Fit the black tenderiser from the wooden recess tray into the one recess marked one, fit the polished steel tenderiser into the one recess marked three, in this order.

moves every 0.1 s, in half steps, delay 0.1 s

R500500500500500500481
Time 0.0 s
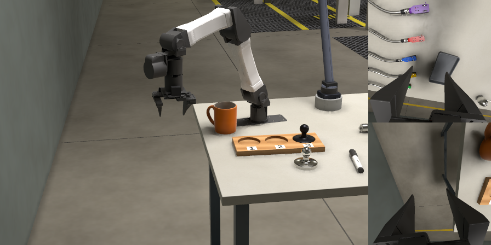C521 R488657666500600501598500517075 L725658658499600501598501520075

R521500493496500501500
R552498485492500500500
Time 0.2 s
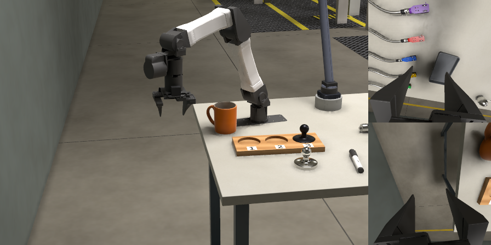C521 R488658666499600501598500517062 L725658658499600501598501520075

R592498479488498501500
R626492475484496500500
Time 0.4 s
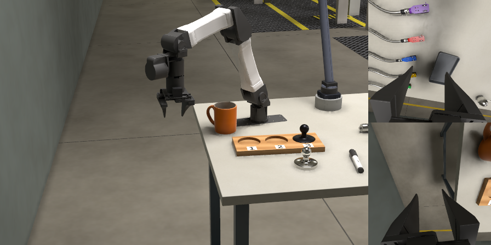C521 R491659666501600501598499518056 L725658658499600501598501519075

R644486472482496500500
R650486475484498500500
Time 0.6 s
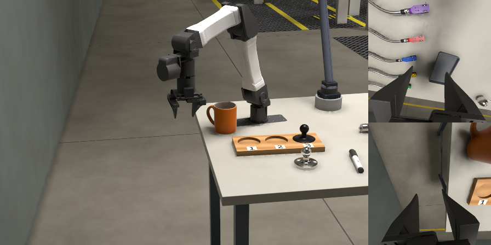C521 R501659664501600499598499521056 L725658658499600501598501519075

R649494479485498498500
R646500482489500497500
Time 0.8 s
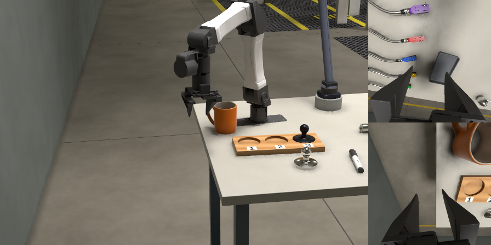C521 R512658663501600496597500525056 L725658658499600501598501519075

R643502487489500497500
R642502489489502497500
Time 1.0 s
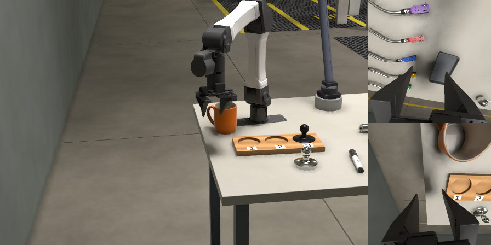C521 R523658662503600494596499528056 L725658658499600501598501519075

R642502489489502497500
R646502488488504495500
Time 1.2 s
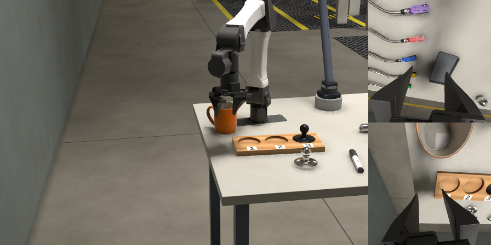C521 R533658661503600493595499531056 L725658658499600501598501519075

R645502486488504495500
R646502488489504497500
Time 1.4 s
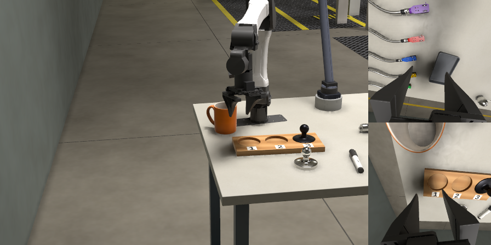C521 R544658660504599491594499534056 L725658658499600501598501519075

R643500487489504499500
R639500486487504499500
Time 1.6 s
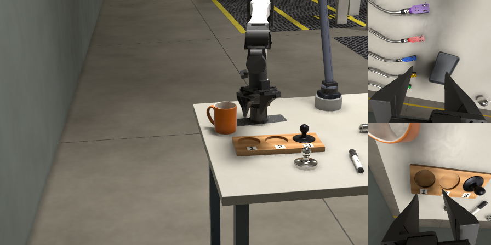C521 R555658660506599489593499537056 L725658658499600501598501519075

R636502482490504500500
R639508478490504500500
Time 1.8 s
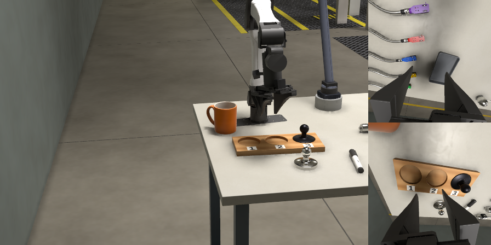C521 R566658659507599487591499541056 L725658658499600501598501519075

R639512478492504500500
R634518477494504500500
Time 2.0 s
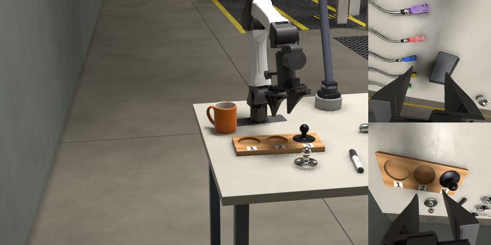C521 R576658659507599486590500544056 L725658658499600501598501519075

R612516476494504500500
R576512481494500500500
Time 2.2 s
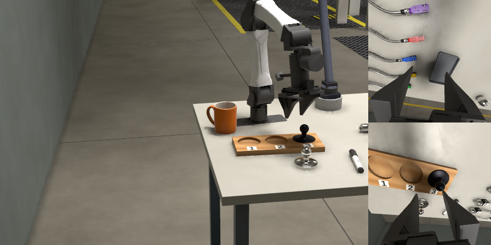C521 R586660659507599487589500546056 L725658658499600501598501519075

R542508485494500501500
hold
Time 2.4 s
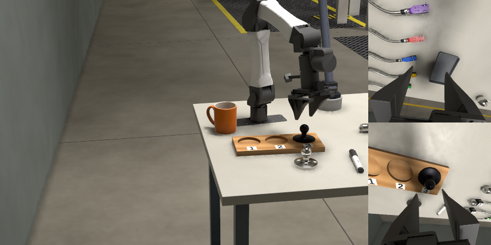C521 R592661658508599486588500548056 L725658658499600501598501519075

R507502488496502501500
hold
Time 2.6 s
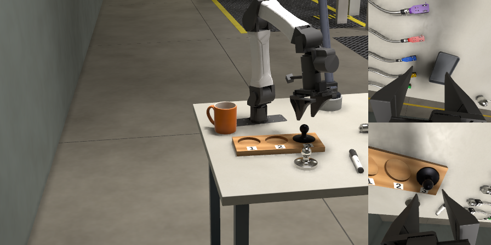C521 R593662658507599486588500548056 L725658658499600501598501520075

R505500488
R504516484494502500500
R502544477488502501500
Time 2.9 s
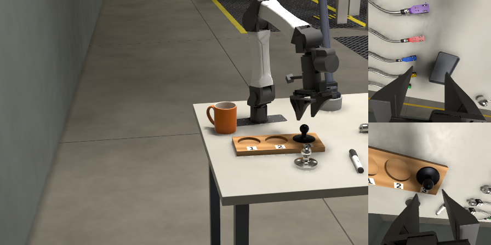C521 R593662658507599486588500548056 L725658658499600501598501519075

R502568475484502500500
R499586480485502500500
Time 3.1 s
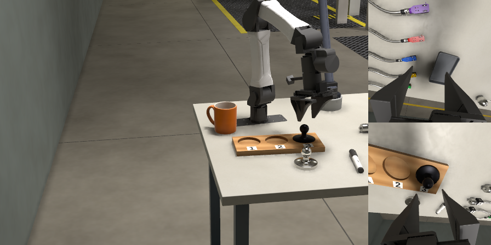C521 R593663657508598484588501548056 L725658658499600501598501519075

R496578491490502500500
R496556499494502501500
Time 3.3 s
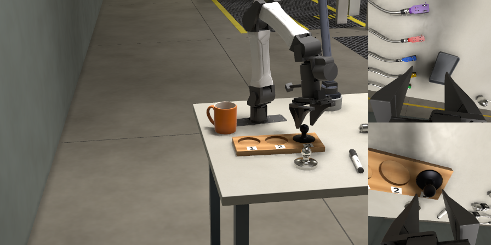C521 R592670658507598483588502548056 L725658658499600501598501519075

R494536501498502500500
hold
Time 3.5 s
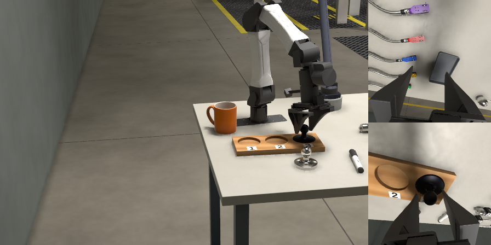C521 R591674658507598482588503547056 L725658658499600501598501519075

hold
hold
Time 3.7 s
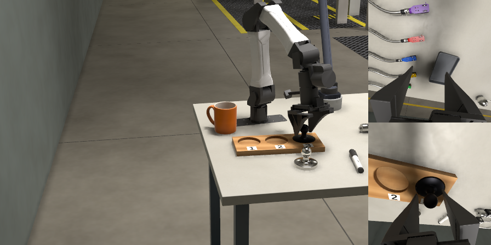C521 R591675658506598482588503547056 L725658658499600501598501519075

R500508500500500500463
R501502496498500500500
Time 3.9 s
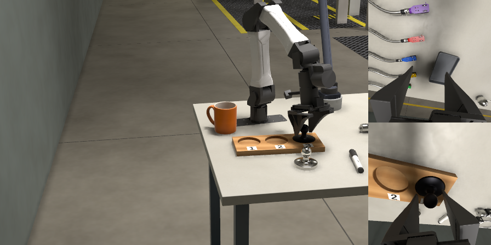C521 R591675658507598482588503547056 L725658658499600501598501519075

R504496491496500499500
R504494491
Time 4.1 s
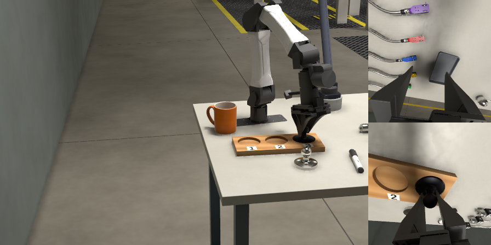C521 R591675658507598482588503547029 L725658658499600501598501519075

hold
hold
R503494489494502500500
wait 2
R504458484491504496500
R502424483488508495500
R487398497493516498500
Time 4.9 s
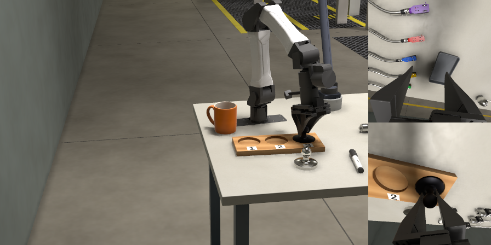C521 R591675658507598482588503547029 L725658658499600501598501519075

R468382506496526501500
R441396502494538501500
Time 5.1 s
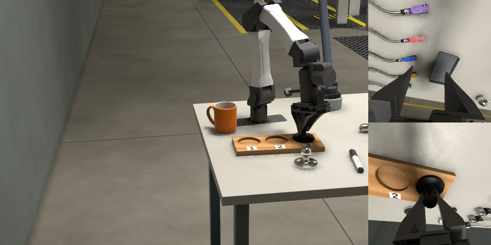C521 R591672658506598482589502546029 L725658658499600501598501519075

R412426502496548501500
R391462501499552502500
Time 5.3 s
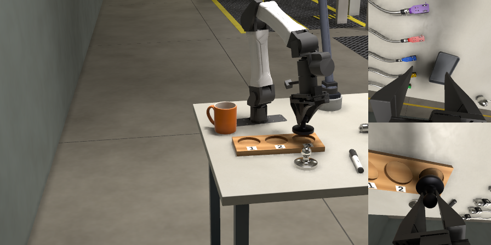C521 R589664657506598480591502540029 L725658658499600501598501519075

R385482500499550502500
R388488497496548501500
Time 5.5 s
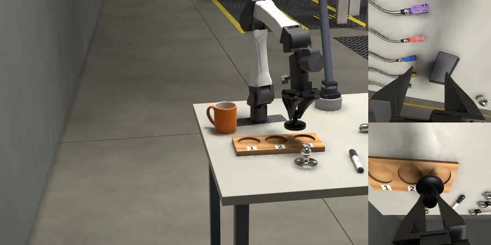C521 R581661657503598481596502528029 L725658658499600501598501520075

R390492499496546501500
R389492493496546499500
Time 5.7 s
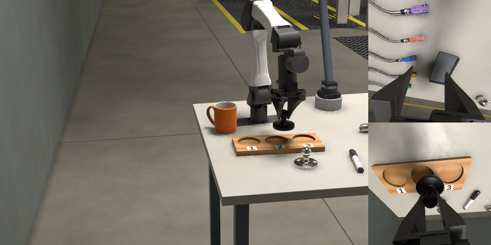C521 R573661657500598481599503513029 L725658658499600501598501520075

R391492484496544499500
R390498474492542500500
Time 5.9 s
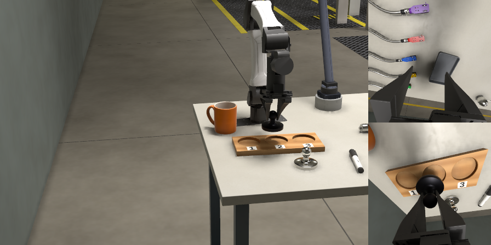C521 R564662657497598482600503500029 L725658658499600501598501519075

R396506464490538500500
R422522460
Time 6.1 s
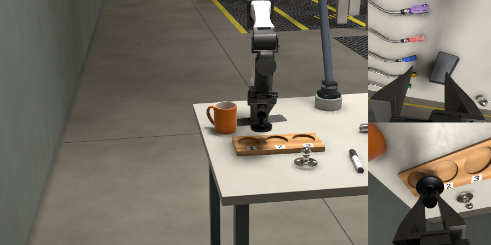C521 R556662657495599484599503486029 L725658658499600501598501519075

R449532461485512500500
R479530472487502499500
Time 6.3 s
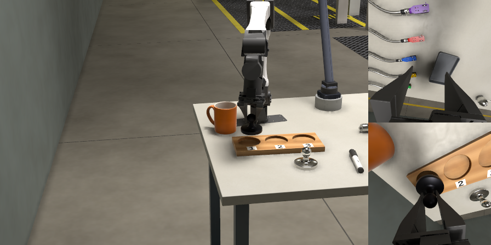C521 R549664657493599486597503476029 L725658658499600501598501520075

R498526490493498498500
R504518499
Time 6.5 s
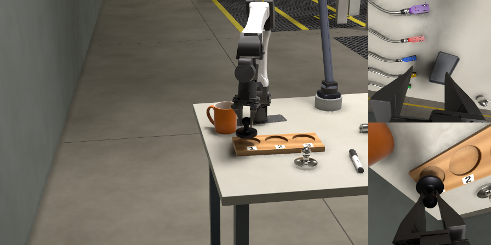C521 R546666655492598483596503474029 L725658658499600501598501519075

R503506495498496499500
hold
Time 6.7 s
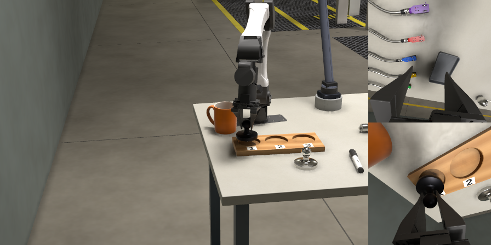C521 R547669656494599485597502474029 L725658658499600501598501519075

hold
R504502483493498496500
R510510481490496494500
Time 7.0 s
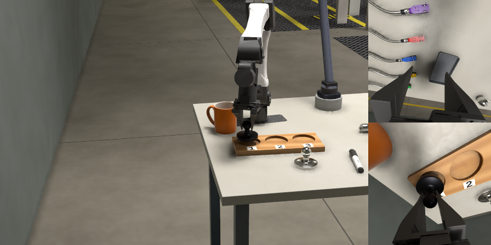C521 R547669657494599485597502474029 L725658658499600501598501520075

R512514481488496493500
R508518482
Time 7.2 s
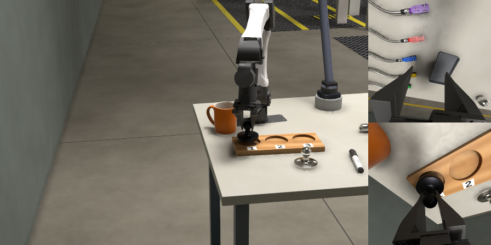C521 R548670656495599485597501474029 L725658658499600501598501520075

R504518484489498497500
R500516482488498501500
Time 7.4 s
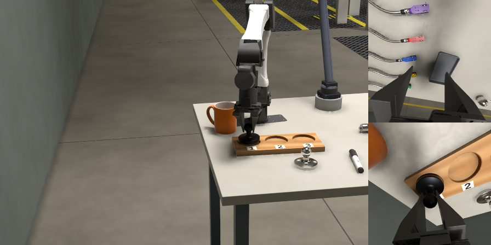C521 R548672656497599484597499475029 L725658658499600501598501520075

R498516482
R499514486490498502500
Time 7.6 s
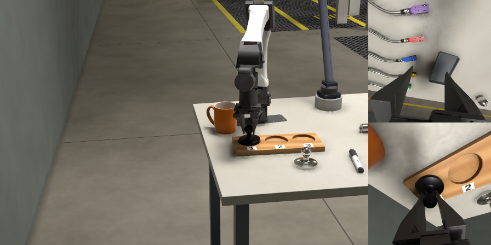C521 R549673656497599483597498475029 L725658658499600501598501520075

R500514498496498501500
R501514504500498500500
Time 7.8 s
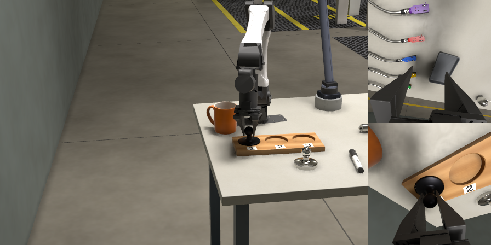C521 R549674656497598483597499475029 L725658658499600501598501519075

R501514506502498500500
hold
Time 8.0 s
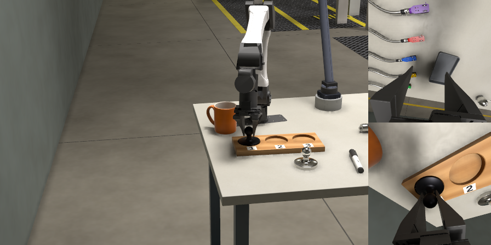C521 R549675656497598483597499475029 L725658658499600501598501520075

hold
R501506504502498500527
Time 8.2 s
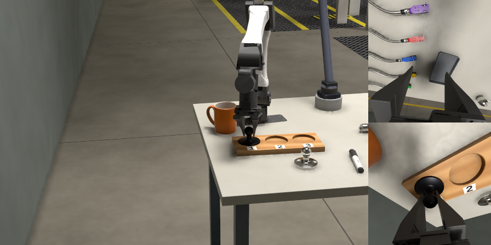C521 R549675656497598483597498475029 L725658658499600501598501519075

R499500504
hold
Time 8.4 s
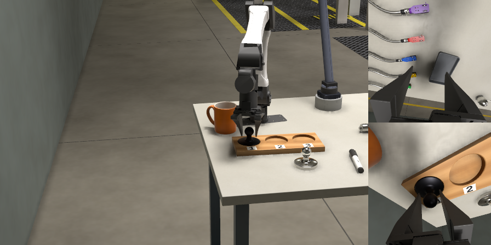C521 R549675656497598483597498475054 L725658658499600501598501519075

hold
R500498502
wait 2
R504466517508498498500
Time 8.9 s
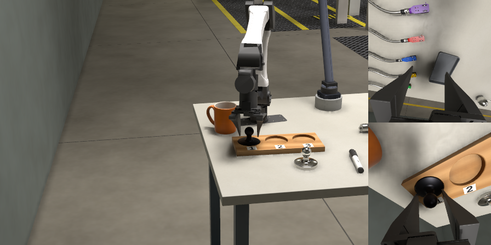C521 R549675656497598483597498475056 L725658658499600501598501520075

R511436528514494497500
R520408516514488497500
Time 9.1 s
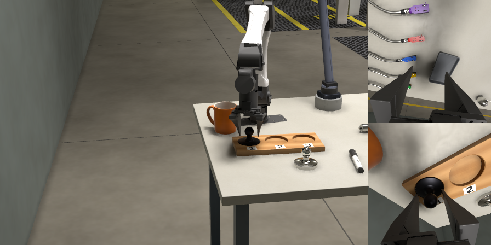C521 R549674657498599485597498475056 L725658658499600501598501520075

R532396488510480498500
R550416452504474501500
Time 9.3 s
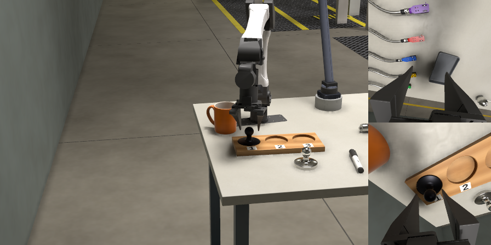C521 R550668657498599487597498476056 L725658658499600501598501520075

R568446425501472504500
R581480412505470505500
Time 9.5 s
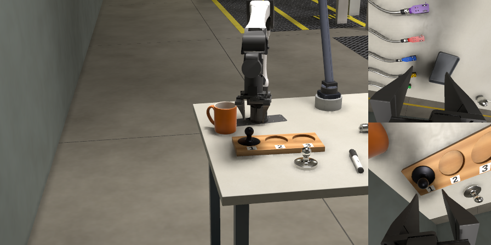C521 R553660652499599484599498484056 L725658658499600501598501519075

R586498408505470505500
R586502406505468505500
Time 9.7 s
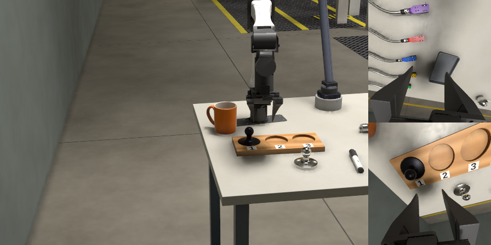C521 R560659645500599485600499494056 L725658658499600501598501519075

R582500407503466503500
R582500407503466503500
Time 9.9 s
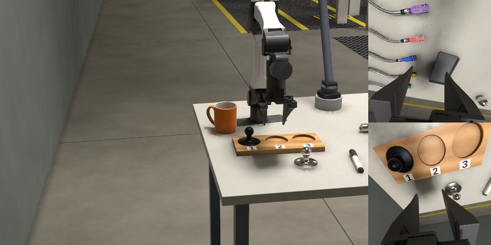C521 R567659638501599485600500503056 L725658658499600501598501519075

R580506410501466504500
R579522410500468502500
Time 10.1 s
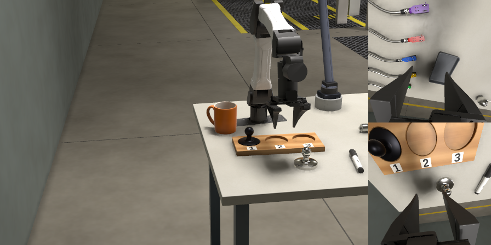C521 R573659631502599485599500511056 L725658658499600501598501520075

R574536416499472502500
R554542435499484502500
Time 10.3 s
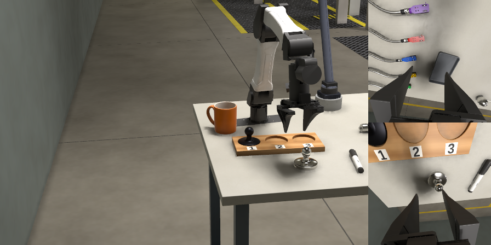C521 R580659624503599484598500519056 L725658658499600501598501520075

R534540456499494502500
R518526473
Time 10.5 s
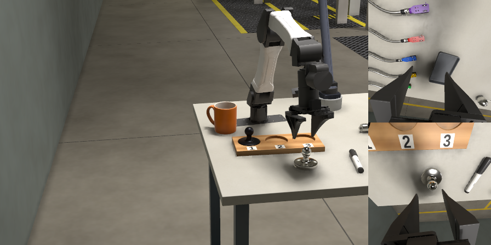C521 R584663619503599485597500523056 L725658658499600501598501519075

R507512480496502501500
hold
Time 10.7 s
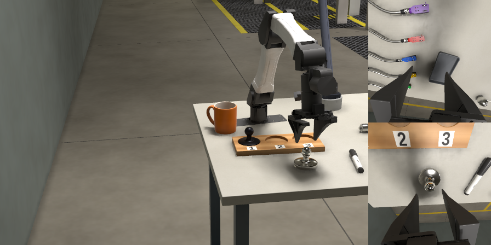C521 R585665619503599485597500524056 L725658658499600501598501520075

hold
R508530482493502498500
R512554481490502494500
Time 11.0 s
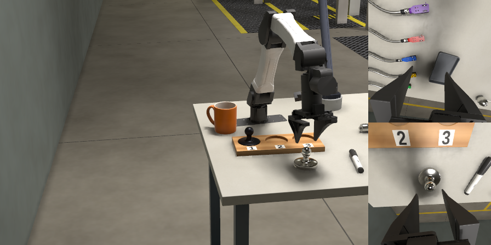C521 R585665619503599485597501524056 L725658658499600501598501520075

R512578483490502494500
R510590491
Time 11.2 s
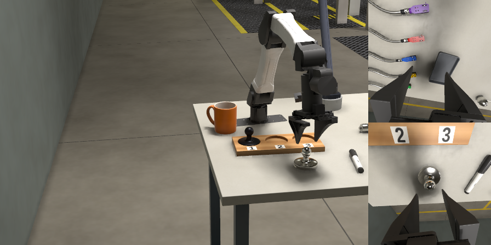C521 R586666617504598483597500524056 L725658658499600501598501520075

R508574500497502497500
R505552503501502496500
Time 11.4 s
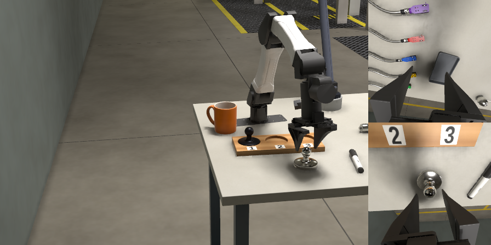C521 R585672618504599484597500524056 L725658658499600501598501520075

R505536505
R505526505503500497500
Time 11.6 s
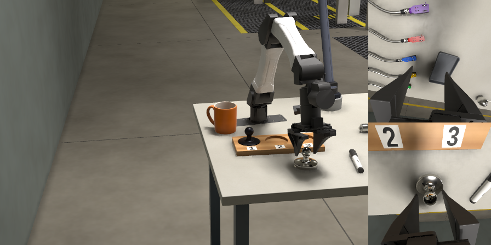C521 R586676619504598483597500524056 L725658658499600501598501519075

hold
hold
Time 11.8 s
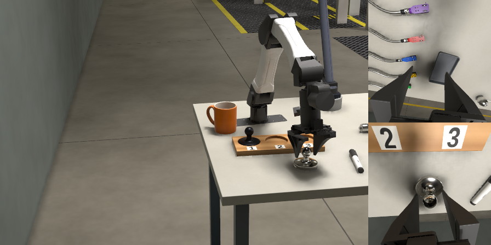C521 R586677619505598483597499524056 L725658658499600501598501520075

R506506499500500498463
R507494494495500497500
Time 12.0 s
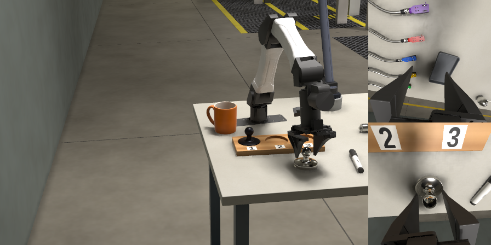C521 R586677619505598483597499524056 L725658658499600501598501520075

R506492492
hold
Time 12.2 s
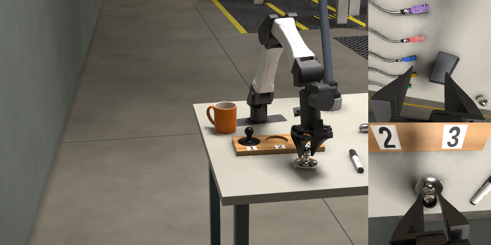C521 R586677619505598483597499524029 L725658658499600501598501520075

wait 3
R508468490493500496500
R510442489491500496500
R510416489486498495500
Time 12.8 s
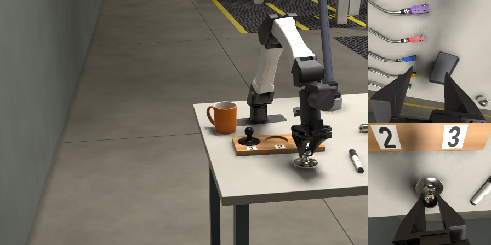C521 R586677619505598482597499524029 L725658658499600501598501520075

R509388494486496495500
R511364518486488495500
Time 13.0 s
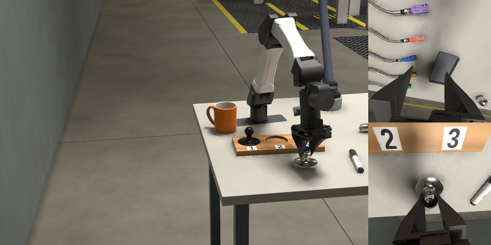C521 R586676619505599484597499524029 L725658658499600501598501520075

R513352552488480495500
R521374592486474495500
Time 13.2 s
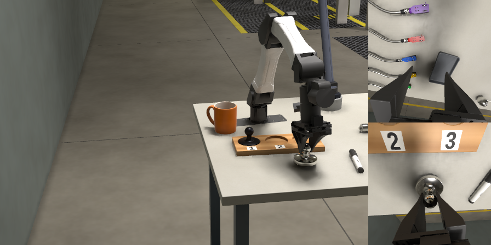C521 R586672620505599484597499524029 L725658658499600501598501520075

R529414625486472493500
R532456651490474494500
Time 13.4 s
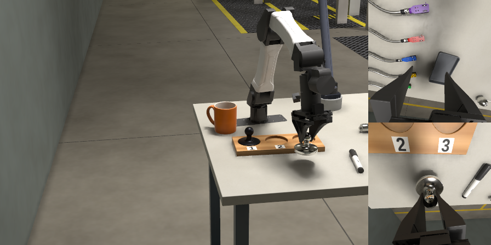C521 R586664623506598482596500528029 L725658658499600501598501520075

R530490662499476496500
R527504642500480498500
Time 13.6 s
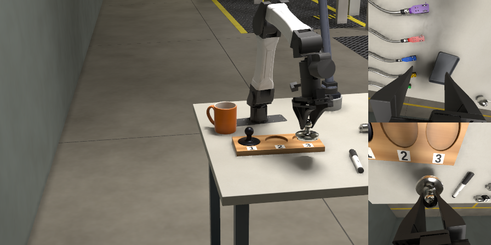C521 R588659635508598480594500535029 L725658658499600501598501520075

R525502609493484496500
R523506566486490495500
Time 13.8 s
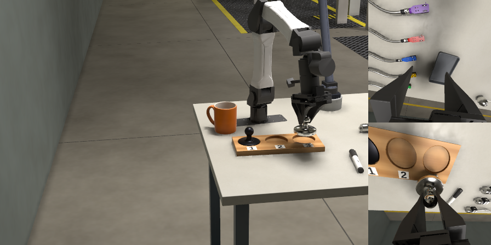C521 R590662648508598485591499542029 L725658658499600501598501520075

R517512525
R512518497487502497500
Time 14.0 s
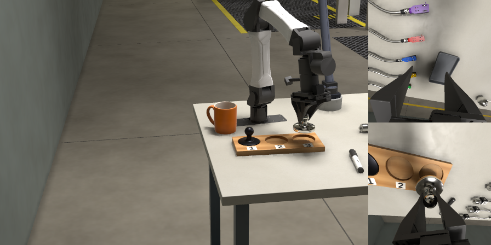C521 R591663657509599487589499546029 L725658658499600501598501520075

R506518484489504499500
R504508483491504498500
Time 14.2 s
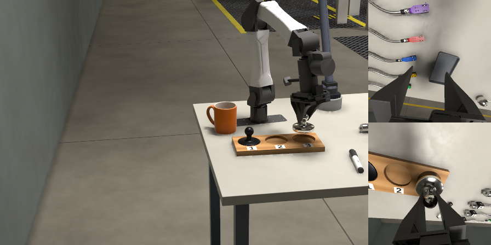C521 R591665660509599487588498547029 L725658658499600501598501520075

hold
R505500486493502498500
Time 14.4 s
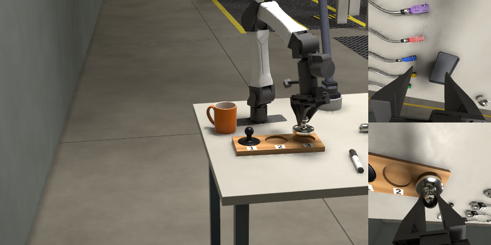C521 R591666660508599486588499547029 L725658658499600501598501520075

R505498486
R505500486
R508504484491502496500
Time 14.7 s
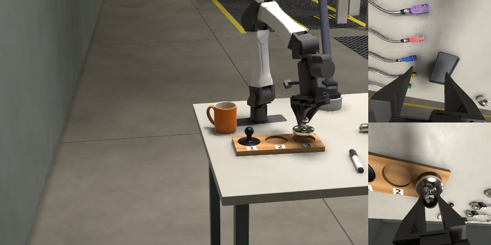C521 R591667659509599486589499546029 L725658658499600501598501520075

R509512479488502495500
R511518479486502495500
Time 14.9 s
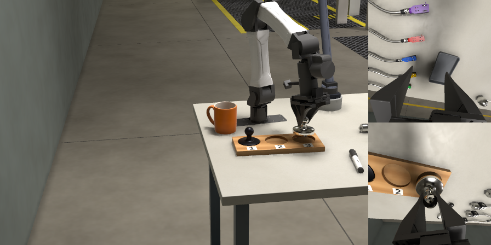C521 R591667659509599485589499547029 L725658658499600501598501520075

R509518477
R509516477486502495500
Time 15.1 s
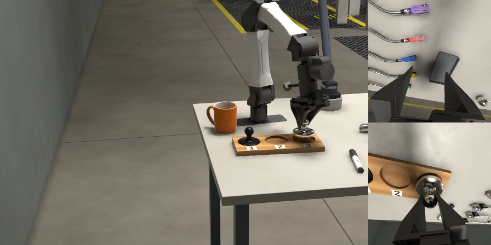C521 R591669659509598485588499547029 L725658658499600501598501520075

R509516477
R509516477486502495500
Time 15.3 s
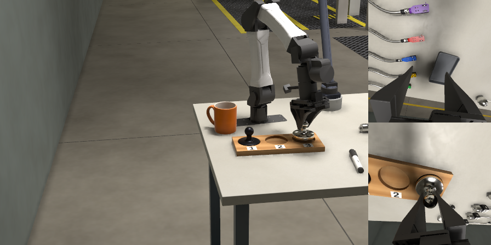C521 R591671659509598484588499547029 L725658658499600501598501520075

R509516479
R508514482488502495500
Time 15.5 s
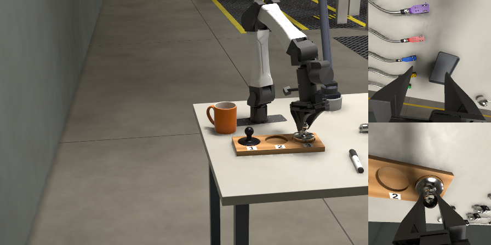C521 R591673659510598483588499547029 L725658658499600501598501520075

R505514488491502496500
R501516496496502499500
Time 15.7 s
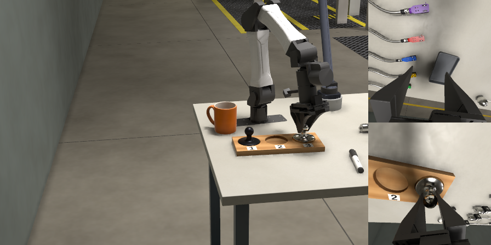C521 R591674659510598483588499547029 L725658658499600501598501520075

R498514500500502500500
R497514505
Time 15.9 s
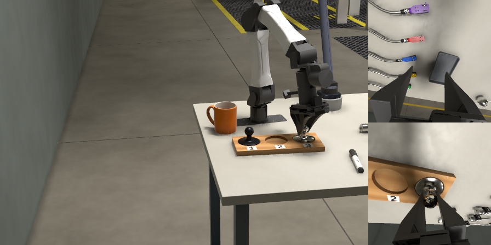C521 R591675659510598482589499547029 L725658658499600501598501520075

hold
R497514505
hold
R497512505500502502527
R497508505
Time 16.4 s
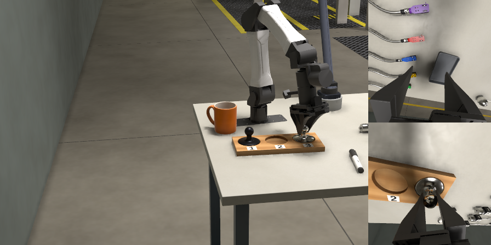C521 R591675659510598482589499546031 L725658658499600501598501520075

R497500505
R499496502
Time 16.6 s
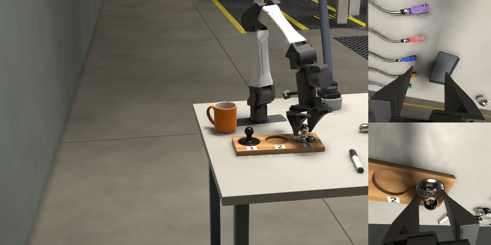C521 R591676659510598483588499547056 L725658658499600501598501520075

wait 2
R490472517505502503500
R483448531510502506500
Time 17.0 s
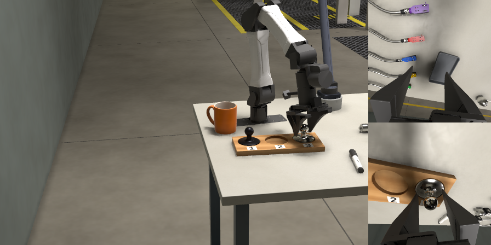C521 R591676659510598483588499547056 L725658658499600501598501520075

R481414538512502507500
R482384535510500506500
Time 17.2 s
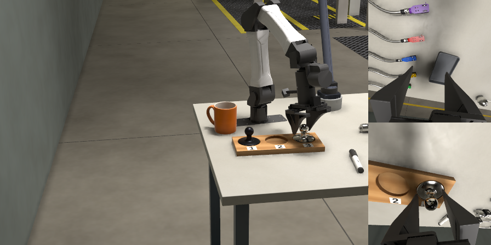C521 R590674661508599486588499547056 L725658658499600501598501520075

R484374533505500503500
R484382533502500501500
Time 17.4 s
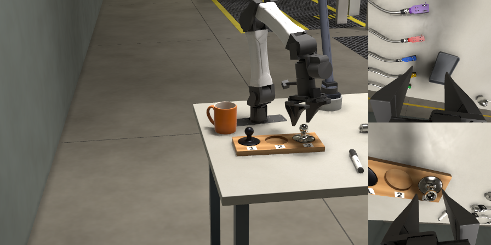C521 R590665662508599485588499547056 L725658658499600501598501520075

R487408524500500500500
R495436512496500499500
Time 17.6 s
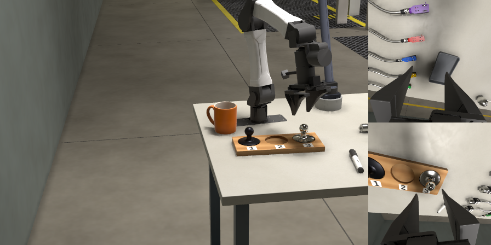C521 R589657662509598484588499547056 L725658658499600501598501520075

R499462504496500499500
hold
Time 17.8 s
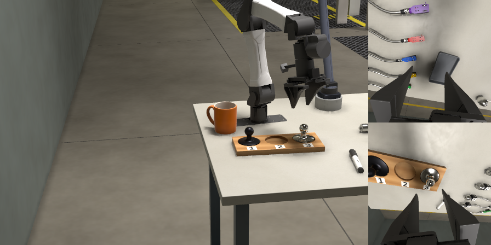C521 R589653663510598483588499547056 L725658658499600501598501520075

hold
R500486500
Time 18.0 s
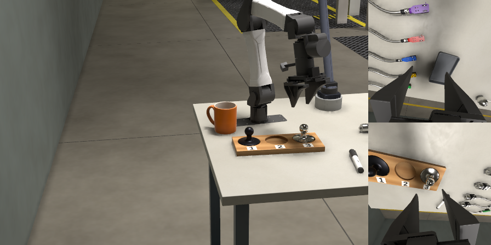C521 R589652663510598483588499547056 L725658658499600501598501520075

hold
hold
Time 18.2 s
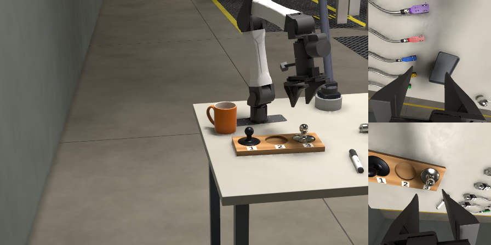C521 R589652663509598484588499547056 L725658658499600501598501520075

hold
hold
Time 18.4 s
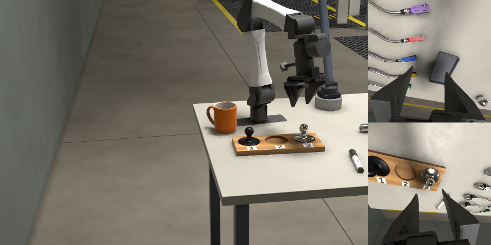C521 R589652663509598484588499547056 L725658658499600501598501520075

hold
hold
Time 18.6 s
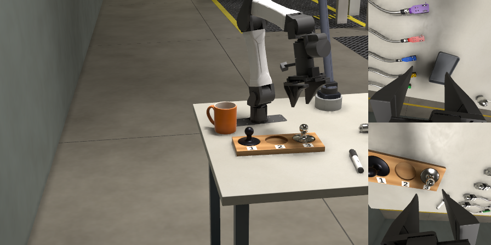C521 R589652663509598484588499547056 L725658658499600501598501520075

hold
hold
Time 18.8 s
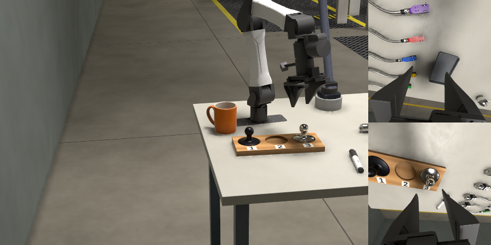C521 R589652663509598484588499547056 L725658658499600501598501520075

done
